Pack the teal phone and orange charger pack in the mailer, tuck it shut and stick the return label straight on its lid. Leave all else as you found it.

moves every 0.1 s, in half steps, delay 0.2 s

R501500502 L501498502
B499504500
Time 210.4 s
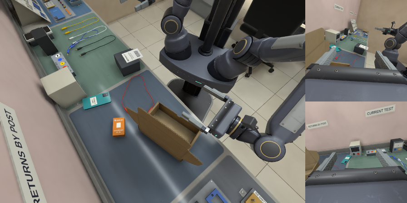C561 R470603437427507432433510573110e553541442 L535609312425507566564485575110e620562324

B496516501
B493530502
B490544504
B488552504
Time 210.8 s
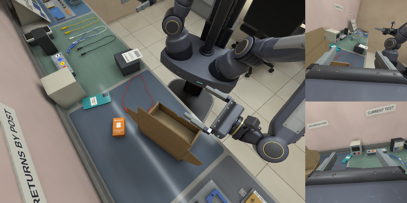C561 R473603436427508432432510573110e555541441 L538609311425507566564484575110e623562323

B486557504
B487554504
B488548504
B491537503
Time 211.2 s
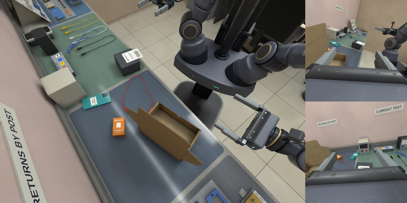C561 R496603427428507431432510572110e576541433 L563609302424507565563485576110e644562316

B494524502
hold
hold
hold
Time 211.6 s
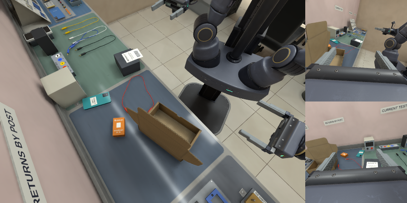C561 R511602421429507430431510572110e592541428 L578609297424507564563485576110e662562311

hold
hold
hold
hold
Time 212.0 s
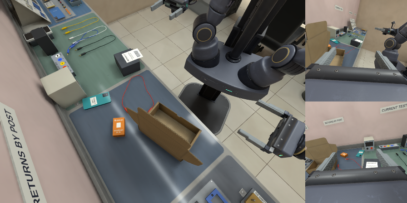C561 R509603422429507430431510572110e592541428 L577609298424507564563485576110e662562311

R496500501500500500477
R483504500502500499500
R464510496505498496500
R435518493510496492500
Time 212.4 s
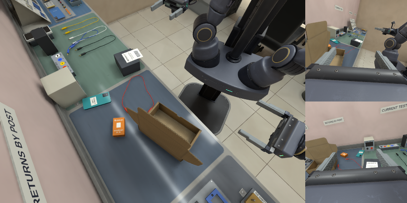C561 R509603422429507430431510572110e592541428 L577609298424507564563485576110e662562311

R413522490514496491500
R401526486515496488500
R400526485517496487500
R404526479515496490500
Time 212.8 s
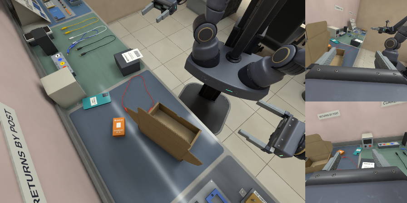C561 R494607419431517429429508570087e582539433 L577609298424507564563485576110e662562311

R410526470515496490500
R415528462517496489500
R422526453517496489500
R430524441515496490500
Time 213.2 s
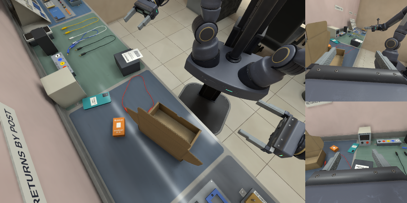C561 R473613413437531429427506568087e565539438 L577609298424507564563485576110e662562311

R436526432515498490500
R441526424517496489500
R448526419517496489500
R455528416517498489500
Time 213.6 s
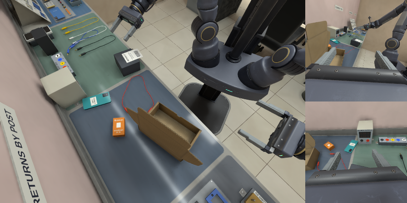C561 R458619400442544432425504566087e552540439 L577609298424507564563485576110e662562311

R465530415515502490500
R486536418514506491500
R506540421514510492500
R508536431511514494500
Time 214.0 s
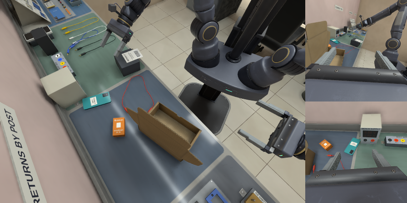C561 R449625381446557437425502566087e540542437 L577609298424507564563485576110e662562311

R501528446507516495500
R497528452505518496500e460516490
R491522460504518499500e451524506
R480516471502518499500e449526507
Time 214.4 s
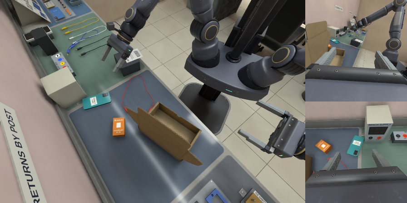C561 R450633367443564448432500574087e533545433 L577609298424507564563485576110e662562311

R474508471498518501500
R474512465498520501500
R462516457501528502500
R455526449500532500500
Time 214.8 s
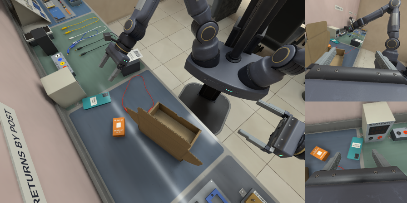C561 R445637360437564456443500582087e523550433 L577609298424507564563485576110e662562311

R454538453500528500500
R454552464501522502500
R453568473501514502500
R461572481
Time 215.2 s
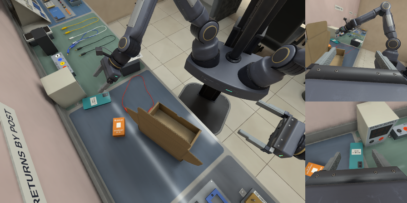C561 R436644349429565471462500592087e509559424 L577609298424507564563485576110e662562311

R472560489
R483540496498500501500
R493516498
hold
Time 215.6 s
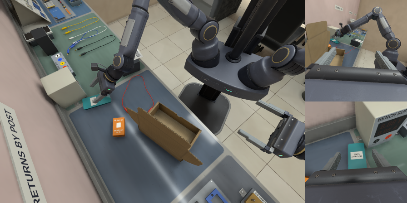C561 R428658345428564474466500594087e498571416 L577609298424507564563485576110e662561311

hold
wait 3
R503496503
hold
R501496502
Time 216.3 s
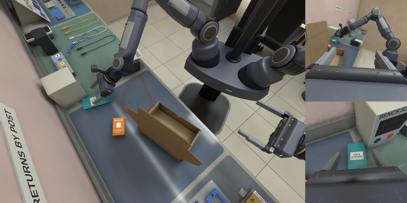C561 R427659345428564473466500594087e497573416 L577609298424507564563485576110e662562311

hold
hold
R497510499500500500494
R490524497
R488534496
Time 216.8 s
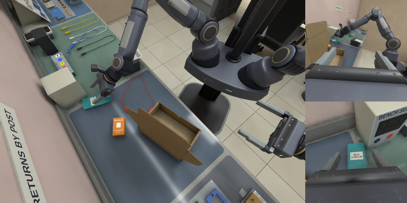C561 R427659345428564473466500594087e497572416 L577609298424507564563485576110e662562311

R488538496
R490536497
R495532498
R497522499
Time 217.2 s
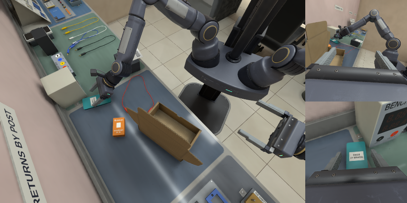C561 R425666344428564474466500594081e494578414 L577609298424507564563485576110e662562311

R498514501
hold
hold
hold
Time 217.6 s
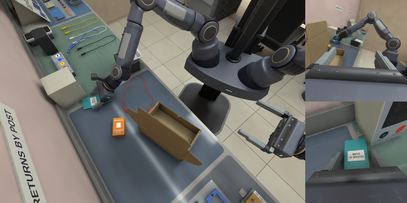C561 R423672344428564474466500594081e492582413 L577609298424507564563485576110e662561311

R502498499500500500475
hold
hold
hold
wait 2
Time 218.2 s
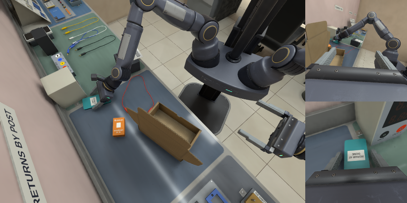C561 R423672344428564474466500594081e491582412 L577609298424507564563485576110e662561311

hold
R503498501
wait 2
R502484499
R506466498
R511442494500498500500e518468508
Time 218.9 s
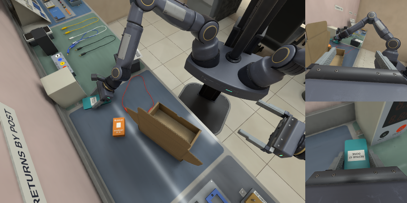C561 R423672344428564474466500594067e492582412 L577609298424507564563485576110e662562311

R518428495500494500500
R533436498500486500500
R550450502500476500500
R560466507500468500500
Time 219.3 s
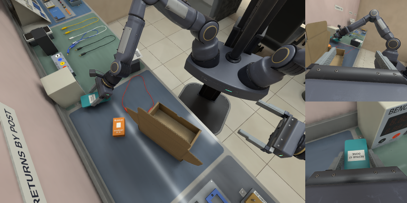C561 R425662343429564472464500593067e495576414 L577609298424507564563485576110e662562312

R566472509500464500500
R570476510500462500500
R569478508500462500500
R570480503500462500500
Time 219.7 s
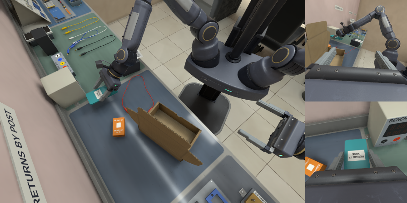C561 R437653343436564458444500583067e502566423 L577609298424507564563485576110e662562312

R570480497500462500500
R570484493499464498500
R572486487497462499500
R571490484498462501500
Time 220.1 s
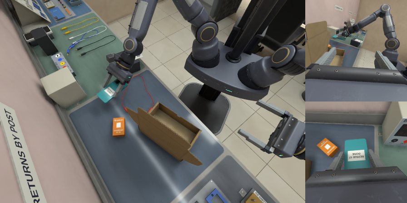C561 R452649344450564442424499565067e508560431 L577609298424507564563485576110e662562311

R571494479500462500500
R573496472500462500500
R574496470500462500500
R570498471500462500500
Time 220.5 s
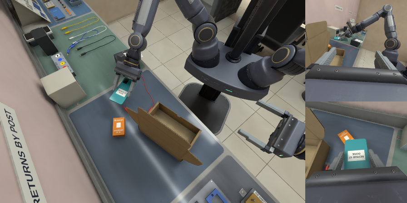C561 R467648340468564430409500541067e510560436 L577609298424507564563485576110e662562311

R571498469500462500500
R569498467499464498500
R567498468499464498500
R564500467500462500500
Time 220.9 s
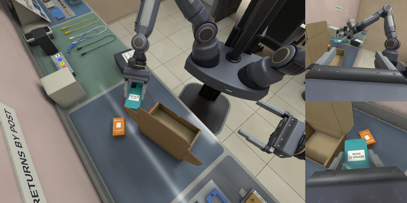C561 R482647334489564424401500514067e510560435 L577609298424507564563485576110e662562311

R565500462500462500500
R562500459500464500500
R562498459498462501500
R559500458500462500500e476522460
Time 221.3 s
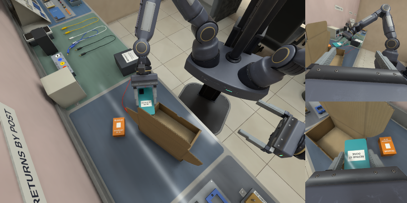C561 R496648326511564424401500486067e507561430 L577609298424507564563485576110e662562311

R556500457500464500500
R557500453500462500500
R555500453498462501500
R553500454500464500500
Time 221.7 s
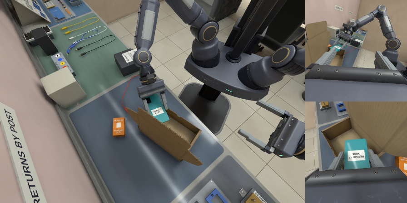C561 R509648316531564430409500459067e503565421 L577609298424507564563485576110e662562311

R553500454500464500500
R549502456500464500500
R548502456498466501500
R538500466498474501500
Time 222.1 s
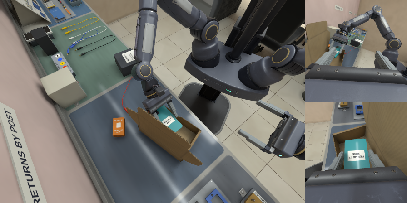C561 R520649306549565442424500436067e500571408 L577609298424507564563485576110e662562311

R526498479500482500500
R512498493
hold
hold
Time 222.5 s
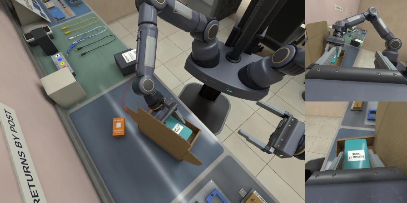C561 R528649298560564453438500421067e499576396 L577609298424507564563485576110e662561312

hold
hold
R497526499500498500500
R496558495
R496578495
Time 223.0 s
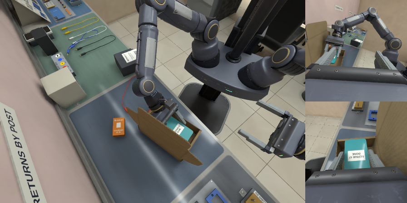C561 R529649298560564453439500421067e499577396 L577609298424507564563485576110e662562312

R497580499e477558483
R499562503e481546490
R499540503
R501520502
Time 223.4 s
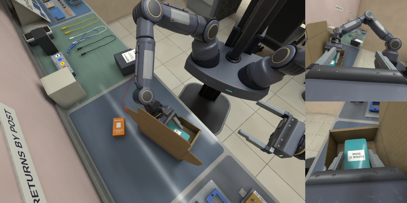C561 R528664297561564454440500420067e495586392 L577609298424507564563485576110e662562312

R501512502500500500512
hold
hold
hold
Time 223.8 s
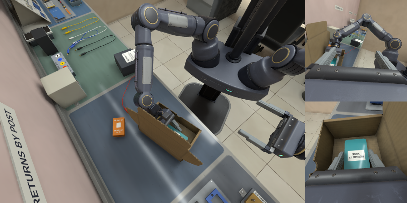C561 R528671297561564454440500420067e494591391 L577609298424507564563485576110e662561312

hold
hold
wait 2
R500480504
R495458508
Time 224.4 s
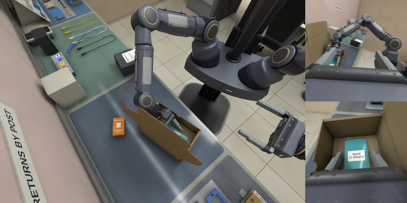C561 R528671297561564454440500420079e494591391 L577609298424507564563485576110e662562312

R490428514
R489410521
R486414535500504500500
R480432555500510500500
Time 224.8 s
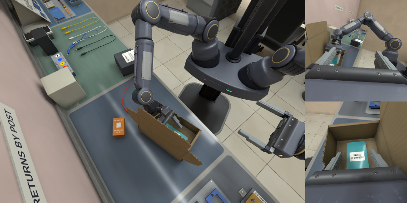C561 R527663299561564454439500420079e495585394 L577609298424507564563485576110e662562312

R476462578500516500500
R472486596500520500500
R471498603499520498500e512468598
R469500604499520498500e519470595
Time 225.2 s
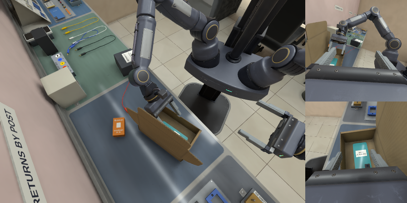C561 R522648310557565450434500425079e499572407 L577609298424507564563485576110e662562311

R468500602500522500500e529468587
R464498597500522500482
R452498582500522500500
R434500564500522500500
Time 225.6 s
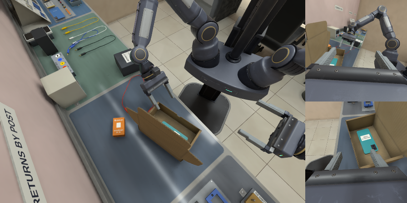C561 R515648332548564441423500437079e504564428 L577609298424507564563485576110e662562311

R417500540500520500500
R405500521500520500500
R406504495500522500500
R411508470500522500500
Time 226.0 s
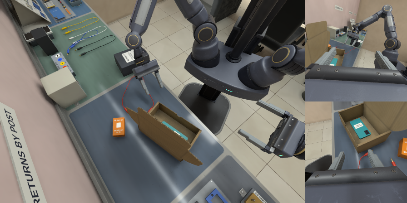C561 R501648346538564433413500450061e509561438 L577609298424507564563485576110e662562311

R424514441500522500500
R434518422501524502500e458540458
R441518411501524502500
R442516409500522500500
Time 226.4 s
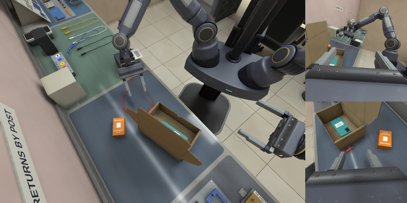C561 R482650340528564428406501465061e503566434 L577609298424507564563485576110e662562311

R442518404500522500500
R444518410499522503500
R458512430499518503500
R471506453501514502500
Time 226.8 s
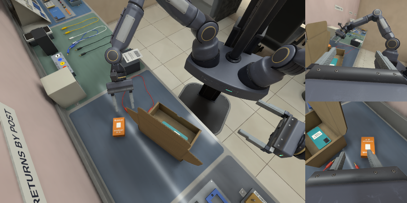C561 R469655321516564425402501481061e495575421 L577609298424507564563485576110e662562311

R487502477
hold
hold
hold
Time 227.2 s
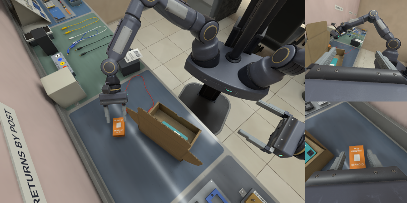C561 R462657310508565424400500490061e494579412 L577609298424507564563485576110e662561312

R503510497
R503524490
R504536488
R502538489
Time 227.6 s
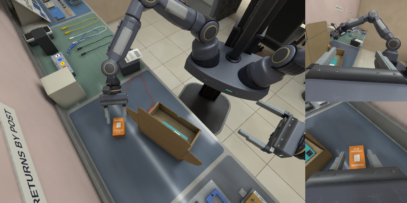C561 R462659309507565424400500490061e493579411 L577609298424507564563485576110e662562312

R503534492
R502530495
R501520497
R502512499
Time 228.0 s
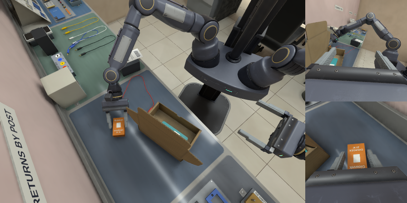C561 R463667306507565424400500490061e491585409 L577609298424507564563485576110e662562311

R502504499
hold
R501498502498500501497
R501498502500500500496
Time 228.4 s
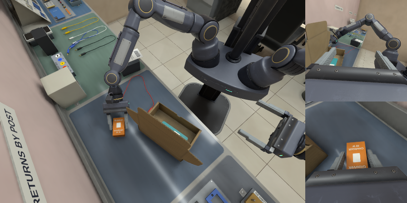C561 R463669306507565424400500490061e490587408 L577609298424507564563485576110e662562312

hold
R502498499500500500500
hold
R501498502500500500497
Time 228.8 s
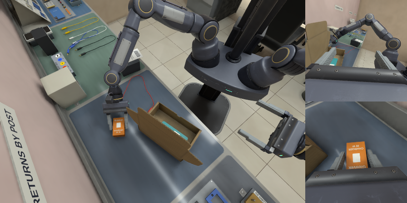C561 R463669306507565424400500490057e490587408 L577609298424507564563485576110e662562312

hold
R503498501500500500497
R503498501
hold
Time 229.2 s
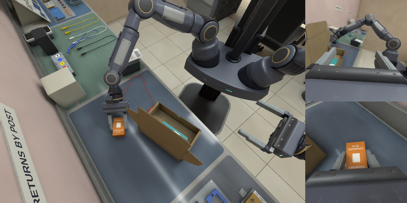C561 R463669306508565424400500490053e490588408 L577609298424507564563485576110e662562312

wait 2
R501482502 L499504496497500497460
R501464502 L492512490491500493460
R500438504 L485524482482500486460
R498422511498496501500e518460514 L479532474476500481460
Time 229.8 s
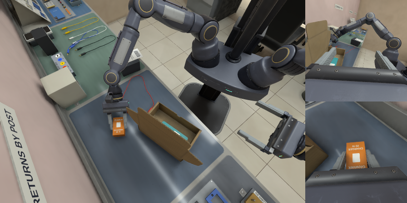C561 R462667306507565424400500490052e490587408 L576610297424509564563485576110e662562311

R487418533498490501500e513468529 L478534470474502478460
R479426557500484500500 L477538468474502476460
R492444574500478500500 L475538469472500476460
R514458582500476500500 L475536469473500478466
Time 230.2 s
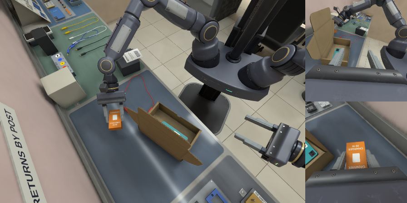C561 R460652311511564424401500486052e494579412 L572617291427531562562489578057e657562310

R543478584499476498500 L477536468473500478500
R565492580499476498500 L479536467473500478500
R577498563500476500500 L478536465472500476500
R583500537500476500500 L481532467474500478500
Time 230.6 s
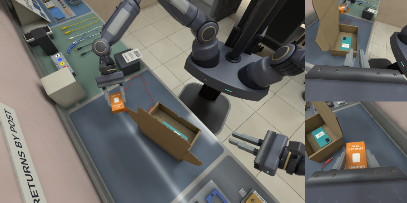C561 R467645330525564428406500467052e498571425 L565626283436557552561496579016e648563310

R585502500500474500500 L486524475481500484500
R586502472500476500500 L492516484488500490500
R592500448500476500500e492506469 L497508493
R592500439500476500500 L502502499497500499500
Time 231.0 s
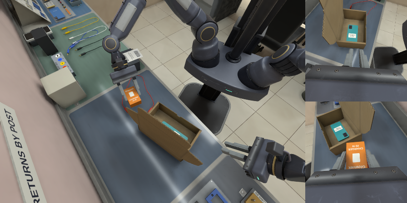C561 R482645333536564432412500452052e501568428 L562631278444570543561499580016e642563310

R594502432500474500500
R592502433500476500500
R588500434500478500500
R588500434500478500500
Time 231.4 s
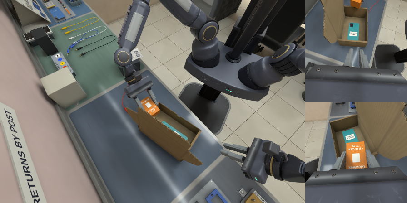C561 R501646319548564440422500437052e499569419 L562632277445572542561500579016e640563310

R590500432500476500500
R587502435500478500500e499526430
R567500451500484500500
R544498470498490501500
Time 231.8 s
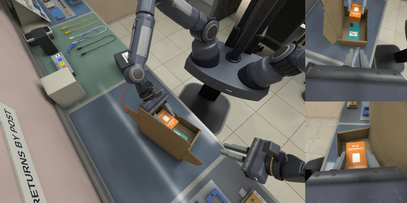C561 R520647305557565450434500425052e499572405 L562632277445572542561500580016e640563310

R521498488498494501500
hold
R501498502
hold
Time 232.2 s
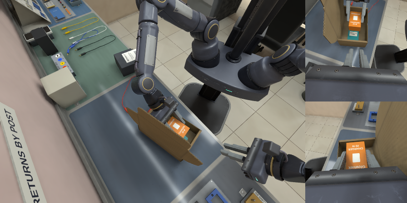C561 R528647299561564454439500420052e500575397 L562632277445572542561500580016e640563310

hold
hold
hold
L501498504
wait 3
R499528496
R495556493
R496572495
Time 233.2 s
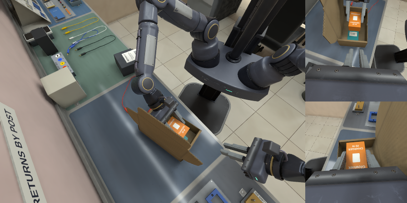C561 R528647299561564453439500421052e500575397 L562632277445572542561500580016e640563310

R497572499
R501554502
R501534502
R501516502
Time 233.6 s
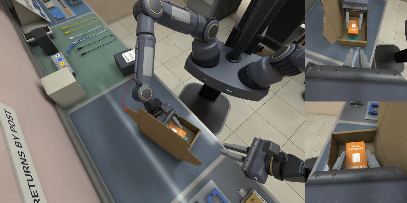C561 R527661297561564453439500420052e496583393 L562632277445572542561500580016e640563310

R501508502500500500512
hold
hold
hold
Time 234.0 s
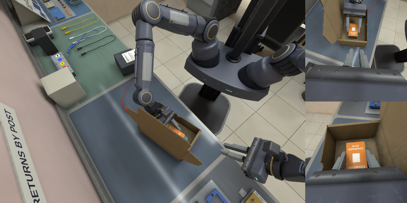C561 R527666298561564453439500420052e495587391 L562632277445572542561500580016e641563310

hold
hold
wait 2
R500482504 L475498480501500504500
R495462510 L449498455504500505500
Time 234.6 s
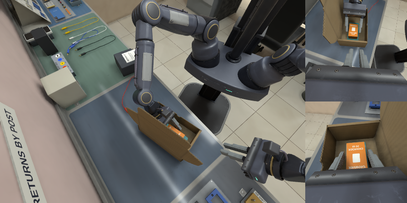C561 R527666297561564453439500420064e495587391 L562632277445572542561500580016e640563310

R489438517 L439500440
R481418524500500500460e512456536 L442500438501500504500
R464420535500500500460e508462544 L453498456
R445438542500500500460e504474544 L467498476
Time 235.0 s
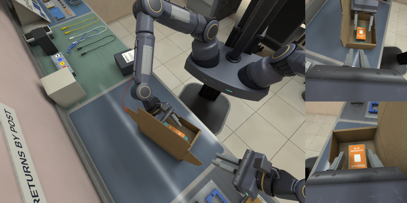C561 R526656300561564453439500421064e497582395 L551632267444570544561500579016e632572304

R430454548e498484539 L481496490
R420462554500500500460e495492538
R416468555500500500470e494498534
R418468555e494502530
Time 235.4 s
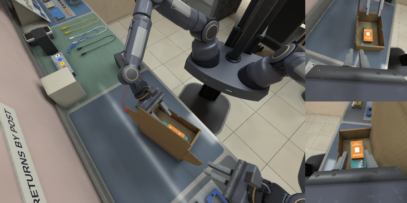C561 R513644309561564453439500421039e498574405 L545632262443569544561500579016e624583300

R420468554e494502524
R418468555503500501500e492506518
R418468548e490512512
R422470536501498502500
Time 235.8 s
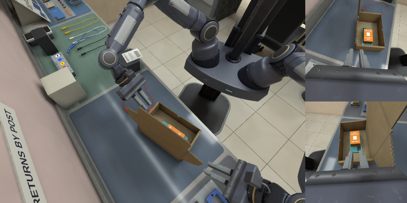C561 R494637321560564453439500421016e497574412 L545632262443569544561500579016e624583300

R427480500
R441490463
R462498446
R482498453
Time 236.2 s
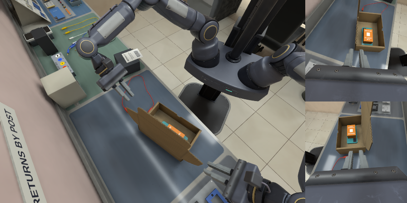C561 R477632325560565454440500420016e494578411 L545632262442569543561500580016e624583300

R496498472
hold
hold
hold
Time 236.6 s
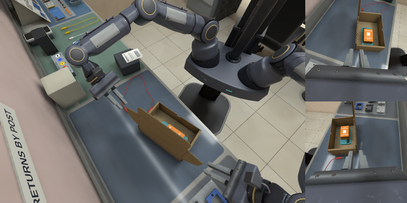C561 R473632317560565454440500420016e492586400 L545632262443569543561500580016e624583300

R517508489 L487508511
R532516477 L472518521
R541522472 L464524529
R541522474500504500484 L464522529500498500484
R529512487500514500500 L479512523500486500500
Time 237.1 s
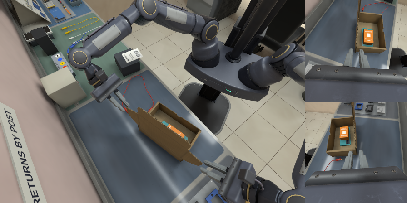C561 R476634314560565454440500420016e493586400 L542634264443569544561500579016e623583301

R519504499498526501500 L494504517500474500500
R512498508498536501500 L509498512498466501500
R512498508500538500500 L509498514500462500500
R511498507502538499500e521458543 L507498512500460500500
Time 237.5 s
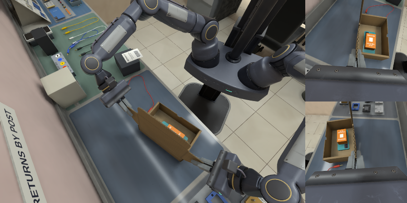C561 R482637311555565448432500427003e494581404 L537638268439569538553500585002e623578304

R511498507500540500500e524460540 L505498513500460500500
R514498508500540500500e528458534 L503498514500460500500
R513498506503540501500e531458527 L503498514500460500500
R512498504502540499500 L503498514502460499500
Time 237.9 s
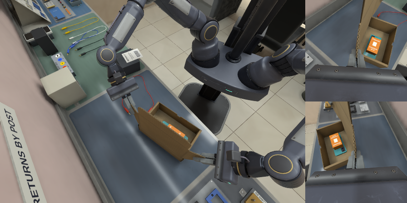C561 R484637312538565434414500449002e499571414 L538638271430569519526501596002e631566310

R514498503502538499500 L501498513500462500500
R514498503501538502500 L501498513500462500500
R513498501501538502500 L499498513500462500500
R513498501502540499500 L499498513500460500500
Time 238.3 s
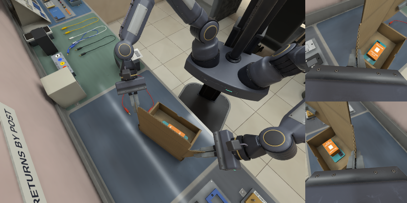C561 R486637313518565426403500477002e506562419 L538638274428569498497500600002e633557318

R513500499502538499500 L496498512500462500500
R515500499502538499500 L496500512500462500500
R515500499503538501500 L495500510500462500500
R513500499502534499500 L495500510500466500500
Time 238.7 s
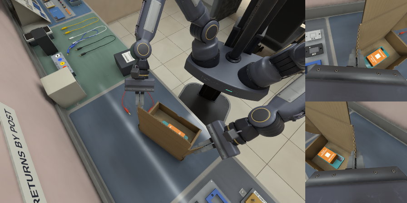C561 R489637313495565424400500507002e514555419 L538638276432569477468500595002e630552328

R510500498502530499500 L495500508500470500500
R510502498500530500500 L495500508500468500500
R512502498498532501500 L493502511498466501500
R513502499497534503500 L493504511497466503500
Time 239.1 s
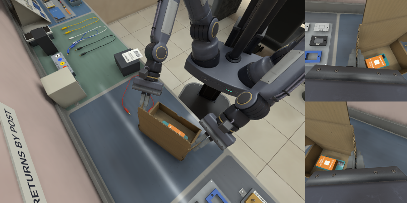C561 R491637313475565428406500533002e526548411 L537638278440569460444500583002e619549343

R515502499493536505500e556490451 L494504513493466505500
R515506505488532509500e526500467 L497506516489470511500
R515512511480522514500 L505512518481478518500e492506512
R515516516476512520500 L513518518474486521500e526486445
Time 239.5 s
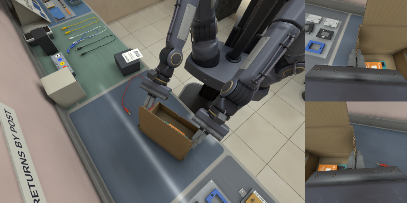C561 R494638312456562435417500556002e539544401 L536638280451566443424500565002e603553364

R515518516472506521500 L517520517472494521500e529490412
R514518514472500523500 L516520513472500521500e505510419
R513520517473498525500e454548441 L514522514470502522500e486528428
R510520515474498523500e443560445 L511522513473502519500e473538440
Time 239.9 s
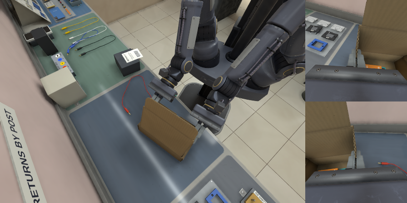C561 R497640315442542430424502565002e535548395 L537640284449547427418499557002e605552358

R507516512480496520500e444558455 L509518512478504515500e473538450
R505512509486496514500e457546471 L507514508485504510516e481530460
R504506505493498509500e470530488 L504508505491502505500e492520469
R503502503 L503504501496502501500e499512479
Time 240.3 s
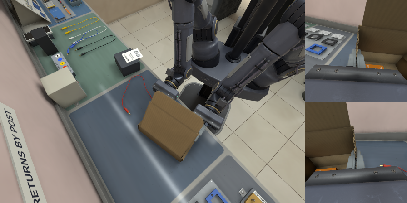C561 R499644318439517423422502562002e524559384 L540644287442522421419499559002e601559345

L502502499e500504489
Le500502496
hold
hold
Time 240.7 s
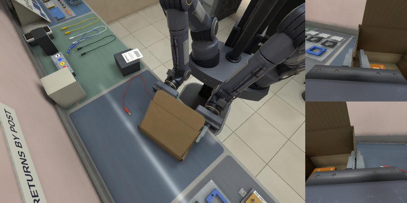C561 R499645319439512421421501561002e520563382 L540646288441517421420500560018e600562340

hold
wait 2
L512496515e509498490
L526494529e520494480
L542490544499500498500e532490471
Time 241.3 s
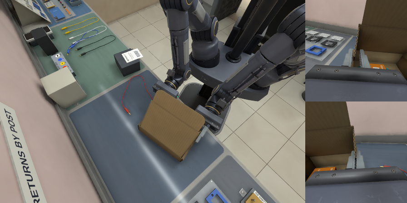C561 R499645319439512421421501561002e520563382 L540646288441518422420500560018e600562340

L554486552498500494500e541486467
L561478532494502485500e554474484
L560470505490506474500
L548464490487508466500
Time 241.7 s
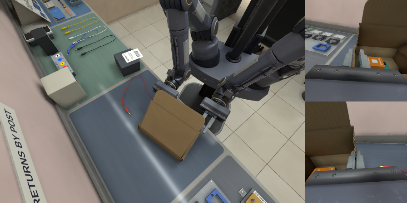C561 R499645319439512421421501561002e520563382 L550644297441519422420503560018e607559335

L534460489489508466532
L512456493489512466500
L492454497490516468500
L478450500492518469500
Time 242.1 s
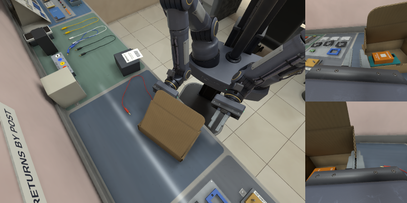C561 R499645319439512421421501561002e520563382 L558636295442527423428526564018e621550338

L472448500492518469500
L471448502491520471500
L471452502491522471500
L473456502492524473500
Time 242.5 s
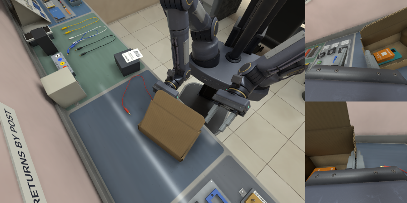C561 R499645319439512422421501561002e520563382 L553625295439536429445546570050e635543345

L474456504491526476500
L475456503491528478500
L476460505491530478500
L478466504493526481500e501492530
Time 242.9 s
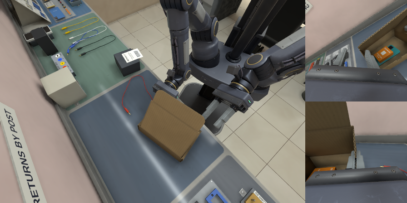C561 R499645319439512422421501561002e520563382 L547616295435544438469559575050e642540350

L482476505494522485500e486494537
L484482504495520487500
L482478505493520488500
L479476506491522488500e440504578
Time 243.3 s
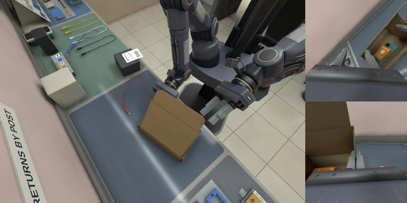C561 R499645319439512422421501561002e520563382 L543610296430550449491565576050e643539356

L479478508491522488500
L478486504492524486500
L468490510492528484500
L460494513490530485500
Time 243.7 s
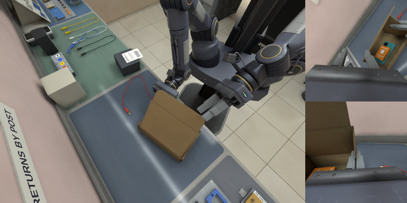C561 R499645319439512422421501561002e520563382 L538606297427554457509569572050e632539370

L458500514491532486500
L457504516491534486500
L455506517489534487500
L454506520489532487500
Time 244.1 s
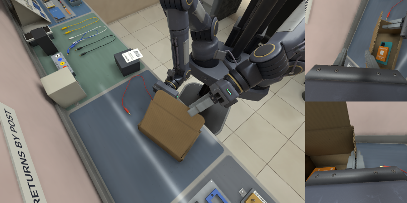C561 R499645319439512422421501561002e520563382 L529605300426560471533571562050e625542370

L456508519489532487500
L468514518492526490500
L487522518495516493500
L503526525
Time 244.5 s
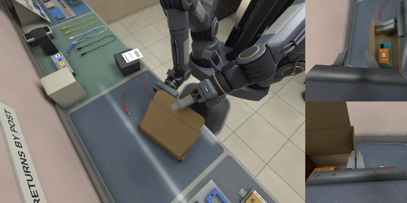C561 R499645319439512422421501561002e520563382 L519608303427566483553571546050e617545365

L512526532500502500500
L515526535e511494511
L510530537e504498511
L505538535e499500503
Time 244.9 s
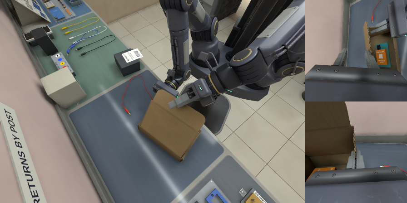C561 R499645319439512421421501561002e520563382 L519613308427567486557571542049e616545365

L500544528e495502493
L497548516e487506483
L494550507e484510474
L494544500e483512472
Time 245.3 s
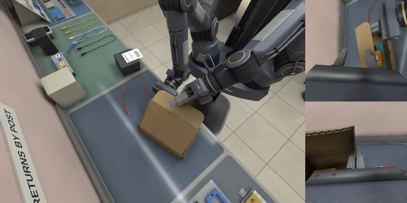C561 R499645319439511422421502562002e519564382 L520620313427567485557571542049e617545366

L493536498
L498518501
L503498503
L505482507
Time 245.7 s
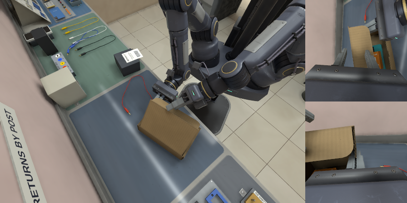C561 R499645319439512422421502561002e519564382 L518628313427567486557571542049e614546361

R504498499503500503516 L505474509
L505474507
R504498500501500502500 L504478505
L503488503
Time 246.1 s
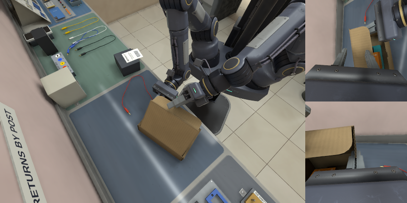C561 R499645319439512421421501561002e520563382 L519624314427567486557570542050e615546363

L503494501
hold
hold
hold
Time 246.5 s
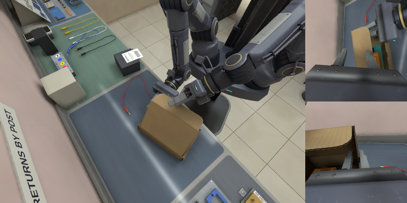C561 R499645319439512421421501561018e520563382 L520622314427567486557570542050e617545365

hold
R510498515e485504510
R521496533e474506521
R531492553501498502500e469506531
R533488564502496506500e473504531
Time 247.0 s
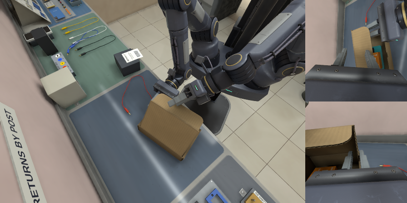C561 R501645321439512422421501561018e519564383 L520622314427567486557571542050e617545365

R503490559503486514500e476498539
R468494544506478521500
R455496532507474525500
R457494523508472527500
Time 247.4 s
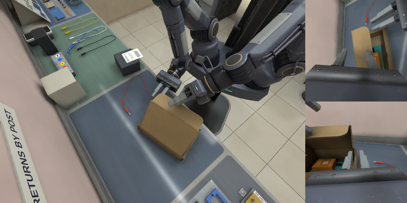C561 R503644333444510418417494556018e513564390 L520622314427567486557571542050e617545365

R466494506510472526500 L501502504
R476492492510472526500 L504504505
R481492479508472527500 L505508509
R484490474508472527500 L508514510
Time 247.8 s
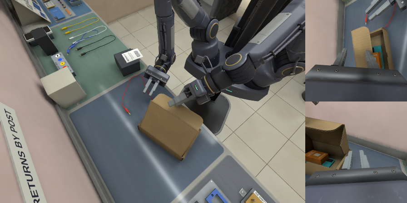C561 R494643336460506408411474537018e510562400 L520623315427567486557571542050e617545365

R487490471507472525500 L509518512500498500500
R487490473507474525500 L509518514
R487492471508474527500e505498490 L510520515500498500500
R489492470510472526500 L509522514
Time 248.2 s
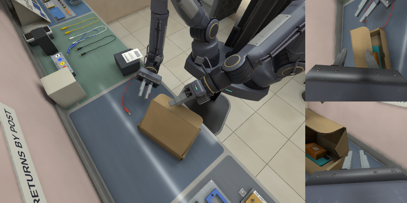C561 R490641331479506402412455516018e510561402 L521626316427567485557571543050e617545364

R490492469510472526500 L509524512
R490492469508472527500 L511524511
R492492469507472525500 L511522511
R492492469508472527500 L508522510
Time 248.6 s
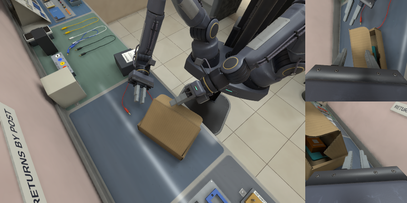C561 R487640324498510401422438495018e511561401 L522631319428567485556571543050e618544362

R494492468508474527500 L508522510e503502473
R496492467508474527500 L507518508e503504475
R498494467508472527500 L507514506e503504480
R498496467509474524500 L506510504e499502487
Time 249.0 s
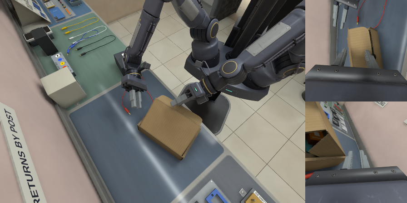C561 R485639317515517403438425477018e511562398 L524636321428567485556571543050e620545357

R502496465509474524500
R508498465508472527532
R514500463508472527500
R517504461508474527500
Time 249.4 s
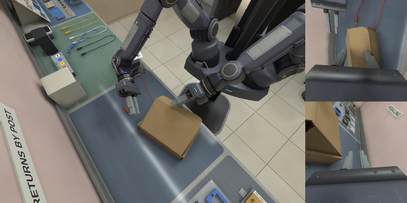C561 R484638310530528409460417461018e512564393 L524637322427567485556570543050e620545354

R520506458508474527500
R525508458508472527500
R530510456508472527500
R533510457508474527500
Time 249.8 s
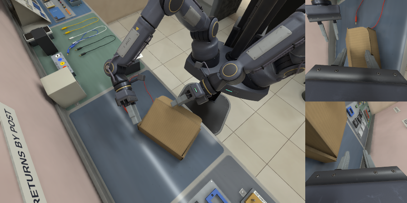C561 R488640301541541418486414450044e513566386 L524637322427567485556570543050e620545354

R537512456508474527500
R537514456509474524500
R537518456509474524500
R537522462507476523500
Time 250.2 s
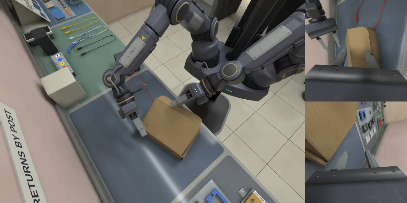C561 R495642291547554431513418445050e517569377 L524637322427567485556570543050e620545354

R542532471506478521500
R543542477505480519500
R535536485503486514500
R524524491504492509500
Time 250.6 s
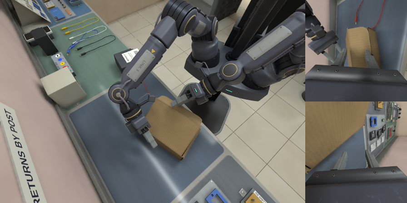C561 R503649284549566443536425445050e522573368 L524637322427567485556570543050e620545354

R514512497
hold
hold
hold
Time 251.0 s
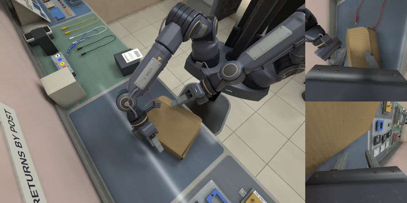C561 R507654282548570447544428446050e525575364 L524637322427567485556570543050e620545354

R508498510500498500500
R513498518 L502500499
L501502497
R505498507 L498508494
L492514490500498500500
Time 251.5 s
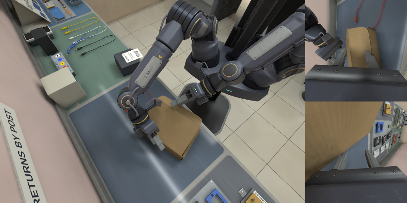C561 R508654284548570447544428446050e526574365 L524637322427567485556570543050e620545354

R503500501 L489520487
L488522485
L490524485
L493524488
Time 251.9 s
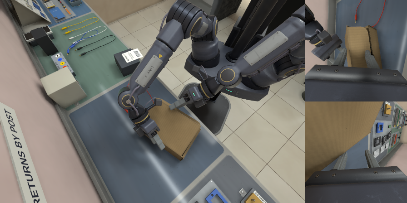C561 R508654284548570447544428446050e526573365 L523641320428568485556570544050e617546352

L495526491
L499526498
L503528503
L511524511498498501500
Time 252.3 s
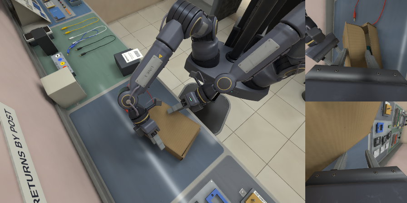C561 R508654284548570447544428446050e526574365 L521646318428567485556570544051e612549352

L515518516
L515520518
L512526515
L511536513
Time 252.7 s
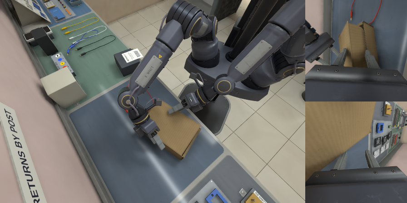C561 R508654284549570447544428446050e526574365 L523650320427567484555571544050e606551359

L510546509
L507554506
L507564508
L498536501
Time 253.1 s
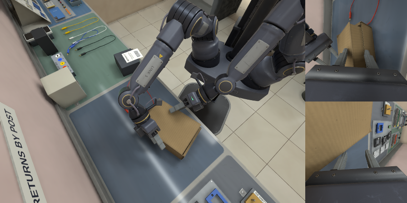C561 R509654284548570447544428446050e526574365 L525653322426565483554572543049e603552364

L504516505
L504508505
hold
hold
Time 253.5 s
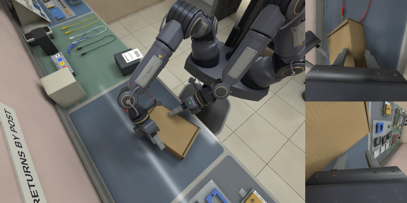C561 R508654284548570447544428446050e526574365 L525662322427567484555571544051e596558366

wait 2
R494476502496504500500 L504488505
R488454507493508498500 L507470508
R483438522489514500500 L510444509
R481438541487518499500 L512428504500502500500
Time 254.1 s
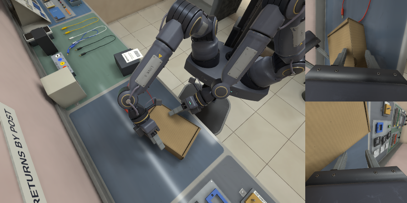C561 R508652284548569446543428446050e526573366 L525661323427567484555571544050e597558367

R487458571484522497500 L514430480494510500500
R492484597484522497500 L516442447487518501500
R496498608484522497500 L517454421483524500500
R495500611484522497500 L519458403481528501500
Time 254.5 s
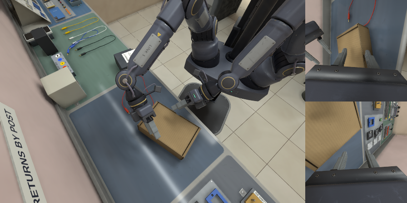C561 R504641293541562434535422448050e526561378 L527648322427567485557572541050e610549361

R496500608486520497500 L519464405480528499500
R494500609486520497475 L521468409480526499500
R493500612485522495500 L518476429485522499500
R493502612486522497500 L512484453489514500500
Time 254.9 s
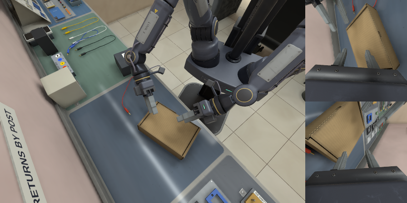C561 R502641316530553421526415453050e525552397 L530639303425565490562576520050e618548347

R491504612484522497500 L507490478494508500500
R491504611484520497500 L504496494
R490504609484520497500
R488504609484522497500
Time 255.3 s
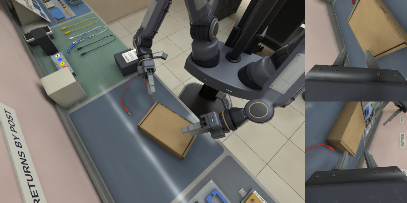C561 R500641340517543411516410460038e524549412 L533635292424565494564576506050e618549342

R489506611486522497500
R489508611486520497500
R489508611484520497500
R488508609484520497500
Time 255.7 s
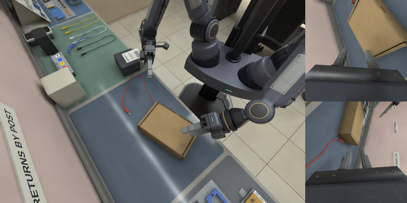C561 R498643364503532405508405468025e521550420 L533635292424564494564576505050e618549342

R487510612483520496500
R487512612483520496500
R486512615484522497500e447558557
R487512612486520497500e466550584
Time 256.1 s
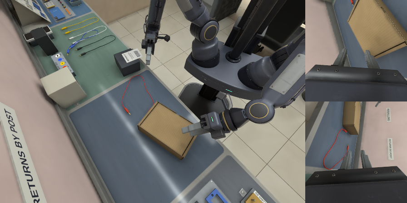C561 R494644388488520403502402479025e510558424 L533635292424564493564576505050e618549342

R487512612484520497500e479546598
R487514606484520497500e490546598
R484524577489516498500e494544579
R483530541493510498500e493538554 L502498499
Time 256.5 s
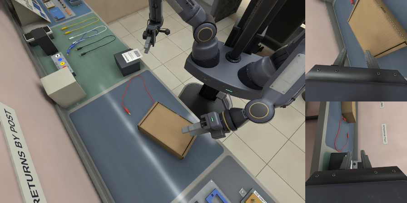C561 R491647413473510404497400491025e502569440 L532635292424564493564576505050e618549342

R486530509497506499500e496528536
R492526495e500516523
R497512493e502508512
R499504498
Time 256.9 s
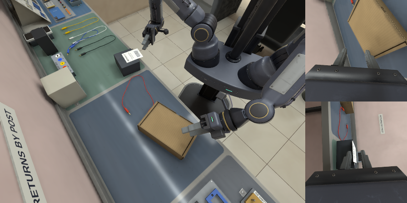C561 R487653423465504406496400497025e501577453 L532635292424565493564576505050e618549342

hold
hold
R493500488e504496505
R484500476e508492505
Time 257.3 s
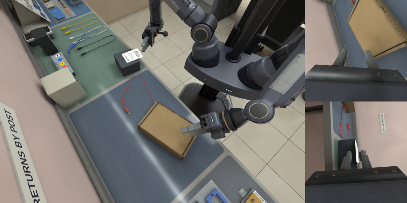C561 R486655422464504407496400497025e501578455 L532635292424565493564576505050e618549342

R482498470e504494499
R483498472e498496490
R485498478
R490498485
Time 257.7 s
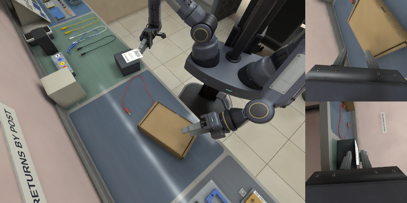C561 R483655417465504407496400497025e502577455 L532635292424564493564576505050e618549342

hold
hold
R503498501
R503498501498500501475
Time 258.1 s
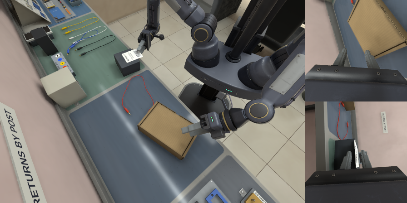C561 R481655414465504407496400497025e502576453 L532635292424565493564576505050e618549342

hold
R503498501500500500500
hold
hold
hold
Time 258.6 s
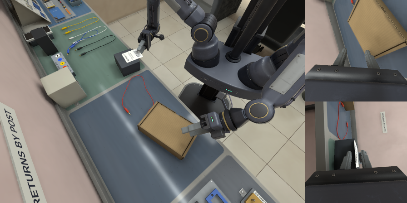C561 R481655414465504407496400498023e501576454 L532635292424565493564576505050e618549342

hold
hold
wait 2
R504488500
R507474502
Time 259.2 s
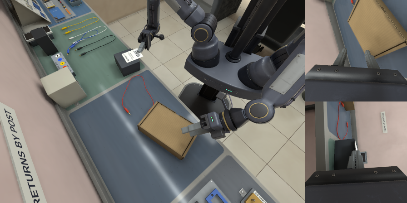C561 R481655414465504407496400497000e501576454 L532635292424565493564576505050e618549342

R515456501
R521446492500498500500
R529452459503494497500
R536466426504490494500
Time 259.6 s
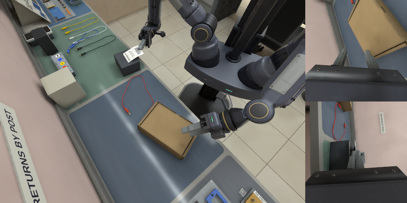C561 R483649414464504407495400497000e504572452 L532635292424565493564576505050e618549342

R542474407504488494500
R542478403504486494500
R544480402504486494500
R545480399506486493500
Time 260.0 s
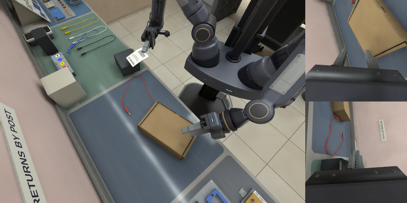C561 R490642398472508404492401494000e512561445 L532635292424565493564576505050e618549342

R544484402507488495500
R545486399507488495500
R544490402506488493500
R545494399506486493500
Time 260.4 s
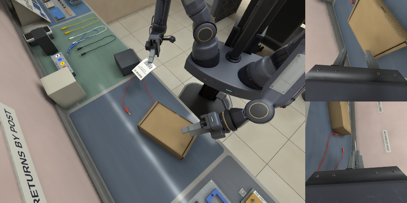C561 R499639376481513403488401489000e518553438 L532635292424565493564576505050e618549342

R544498402506486493500
R543500400506488493500
R543502400504488494500
R543506400504488494500
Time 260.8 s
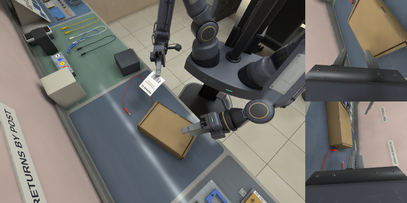C561 R508638355492519402485403483000e520551433 L532635292424565493564576505050e618549342

R541508401506488493500
R543506400506486493500
R543506400505486496500
R540506403505488496500
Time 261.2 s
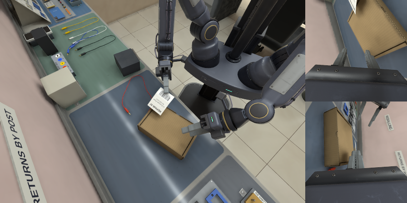C561 R517639333502523403482404477000e515554424 L532635292424565493564576505050e618549342

R532504426505492496500
R520502452503494497500
R510500475
R503500492
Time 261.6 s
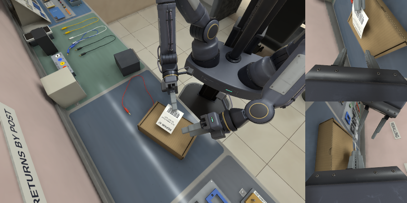C561 R525640315511526404481406472000e511558412 L532635292424565493564576505050e618549342

hold
hold
R500508500 L487504505
R499520498 L469510508
R496536495500502500500 L443520513e452524503
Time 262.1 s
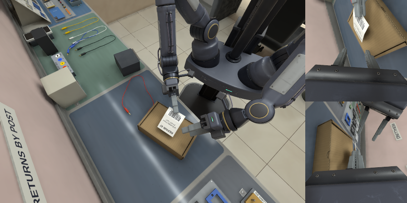C561 R526641313512526404481406472000e510559410 L532635292424564493564576505050e618549342

R498544494 L424528518e438534504
R499540498 L421534522e437540503
R503530501 L430536518e444542500
R503520501 L453538516e459534494
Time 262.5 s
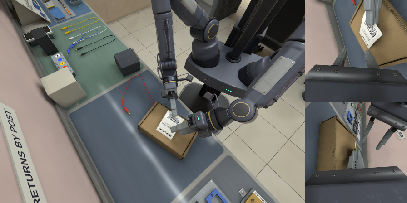C561 R525648312511526404480406472000e506564405 L521640294424565494564576505050e609554342

R503512501 L476540511e473526487
L495528504e488516485
R503500501500500500510 L503516501e495510491
R503498501500500500509 L503506503
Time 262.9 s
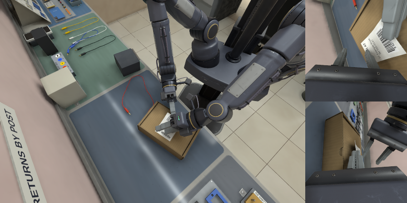C561 R525653312511526404480406472000e503568402 L509648297424565494564576505050e600561342

hold
hold
hold
R503500501
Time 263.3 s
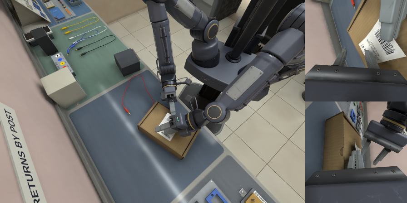C561 R525653312511526404480406472000e503569402 L509650297424564493564577505049e600562341

hold
R507496508
R513492517
R521488533
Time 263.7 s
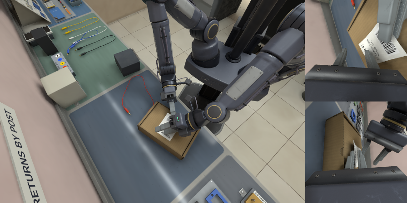C561 R525653312511526404480406472008e503569402 L509650297424564493564577505049e600562341

R514482544 L502502499
R485466557 L502494499
R451452563500500500540 L505484502
R426448558500500500540 L520484524
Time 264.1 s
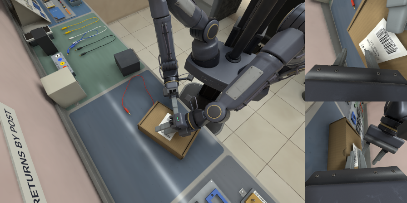C561 R528651318511526404480406472008e504566406 L509650298424564494564577505050e600562341

R416452549500500500540 L533492543
R410452545500500500540 L529506536
R417456540500498500532 L515516516
R433466532 L506514504
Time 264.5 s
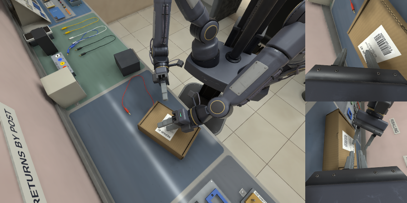C561 R513641331511526404480406472018e512556423 L513648302424564493564576505050e603558342

R455476522 L503508501
R480486510
L502502499
L502494499
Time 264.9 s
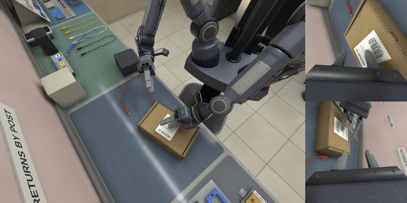C561 R498634338512527404480406472050e517553429 L514650304424564493564577505049e604558342

L506484504
L520484524
L532492544e522478517
L526506535
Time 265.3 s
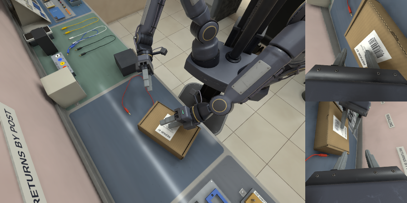C561 R497633338511527404480406472050e517553429 L514649305424565493564576505050e605557342

R503498501 L513516517
L506516504
L503508503
hold
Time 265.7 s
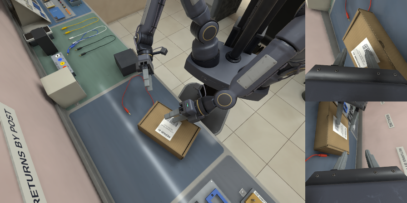C561 R497633338511526404480406472050e517553429 L519650311424564493564576505050e607554345

hold
hold
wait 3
L509476501
L520448497
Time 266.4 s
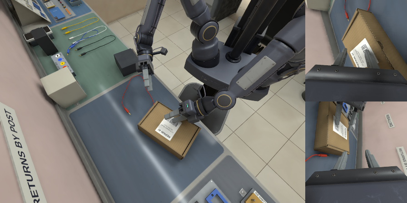C561 R497633338511526404480406472050e517553429 L519651311424564493564577505049e607555345

R504498500 L546432487
L571436479
L581438476
L579444478e568470517
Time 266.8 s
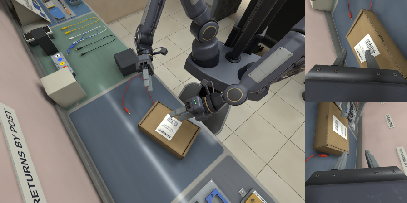C561 R497633338511526404480406472050e518553429 L526640309424564493564577505050e615550345

L562458483e551478515
L543472488e533488509
L521486494
hold
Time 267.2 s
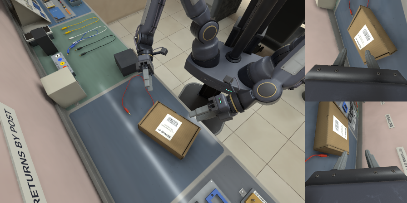C561 R497633338511526404480406472050e517553429 L540630305424564493564577505050e630543348

hold
hold
L503498501
hold
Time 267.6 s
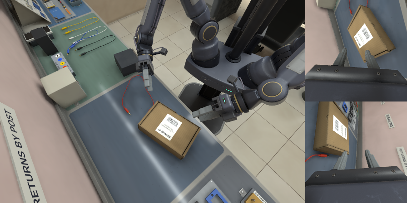C561 R497633338511526404480406472050e517553429 L542629304424565493564576505050e632542349

hold
hold
hold
hold
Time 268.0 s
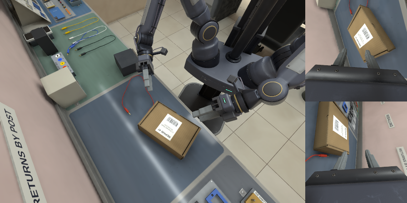C561 R497633338511526404480406472050e517553429 L542629304424565493564576505050e632542349

done
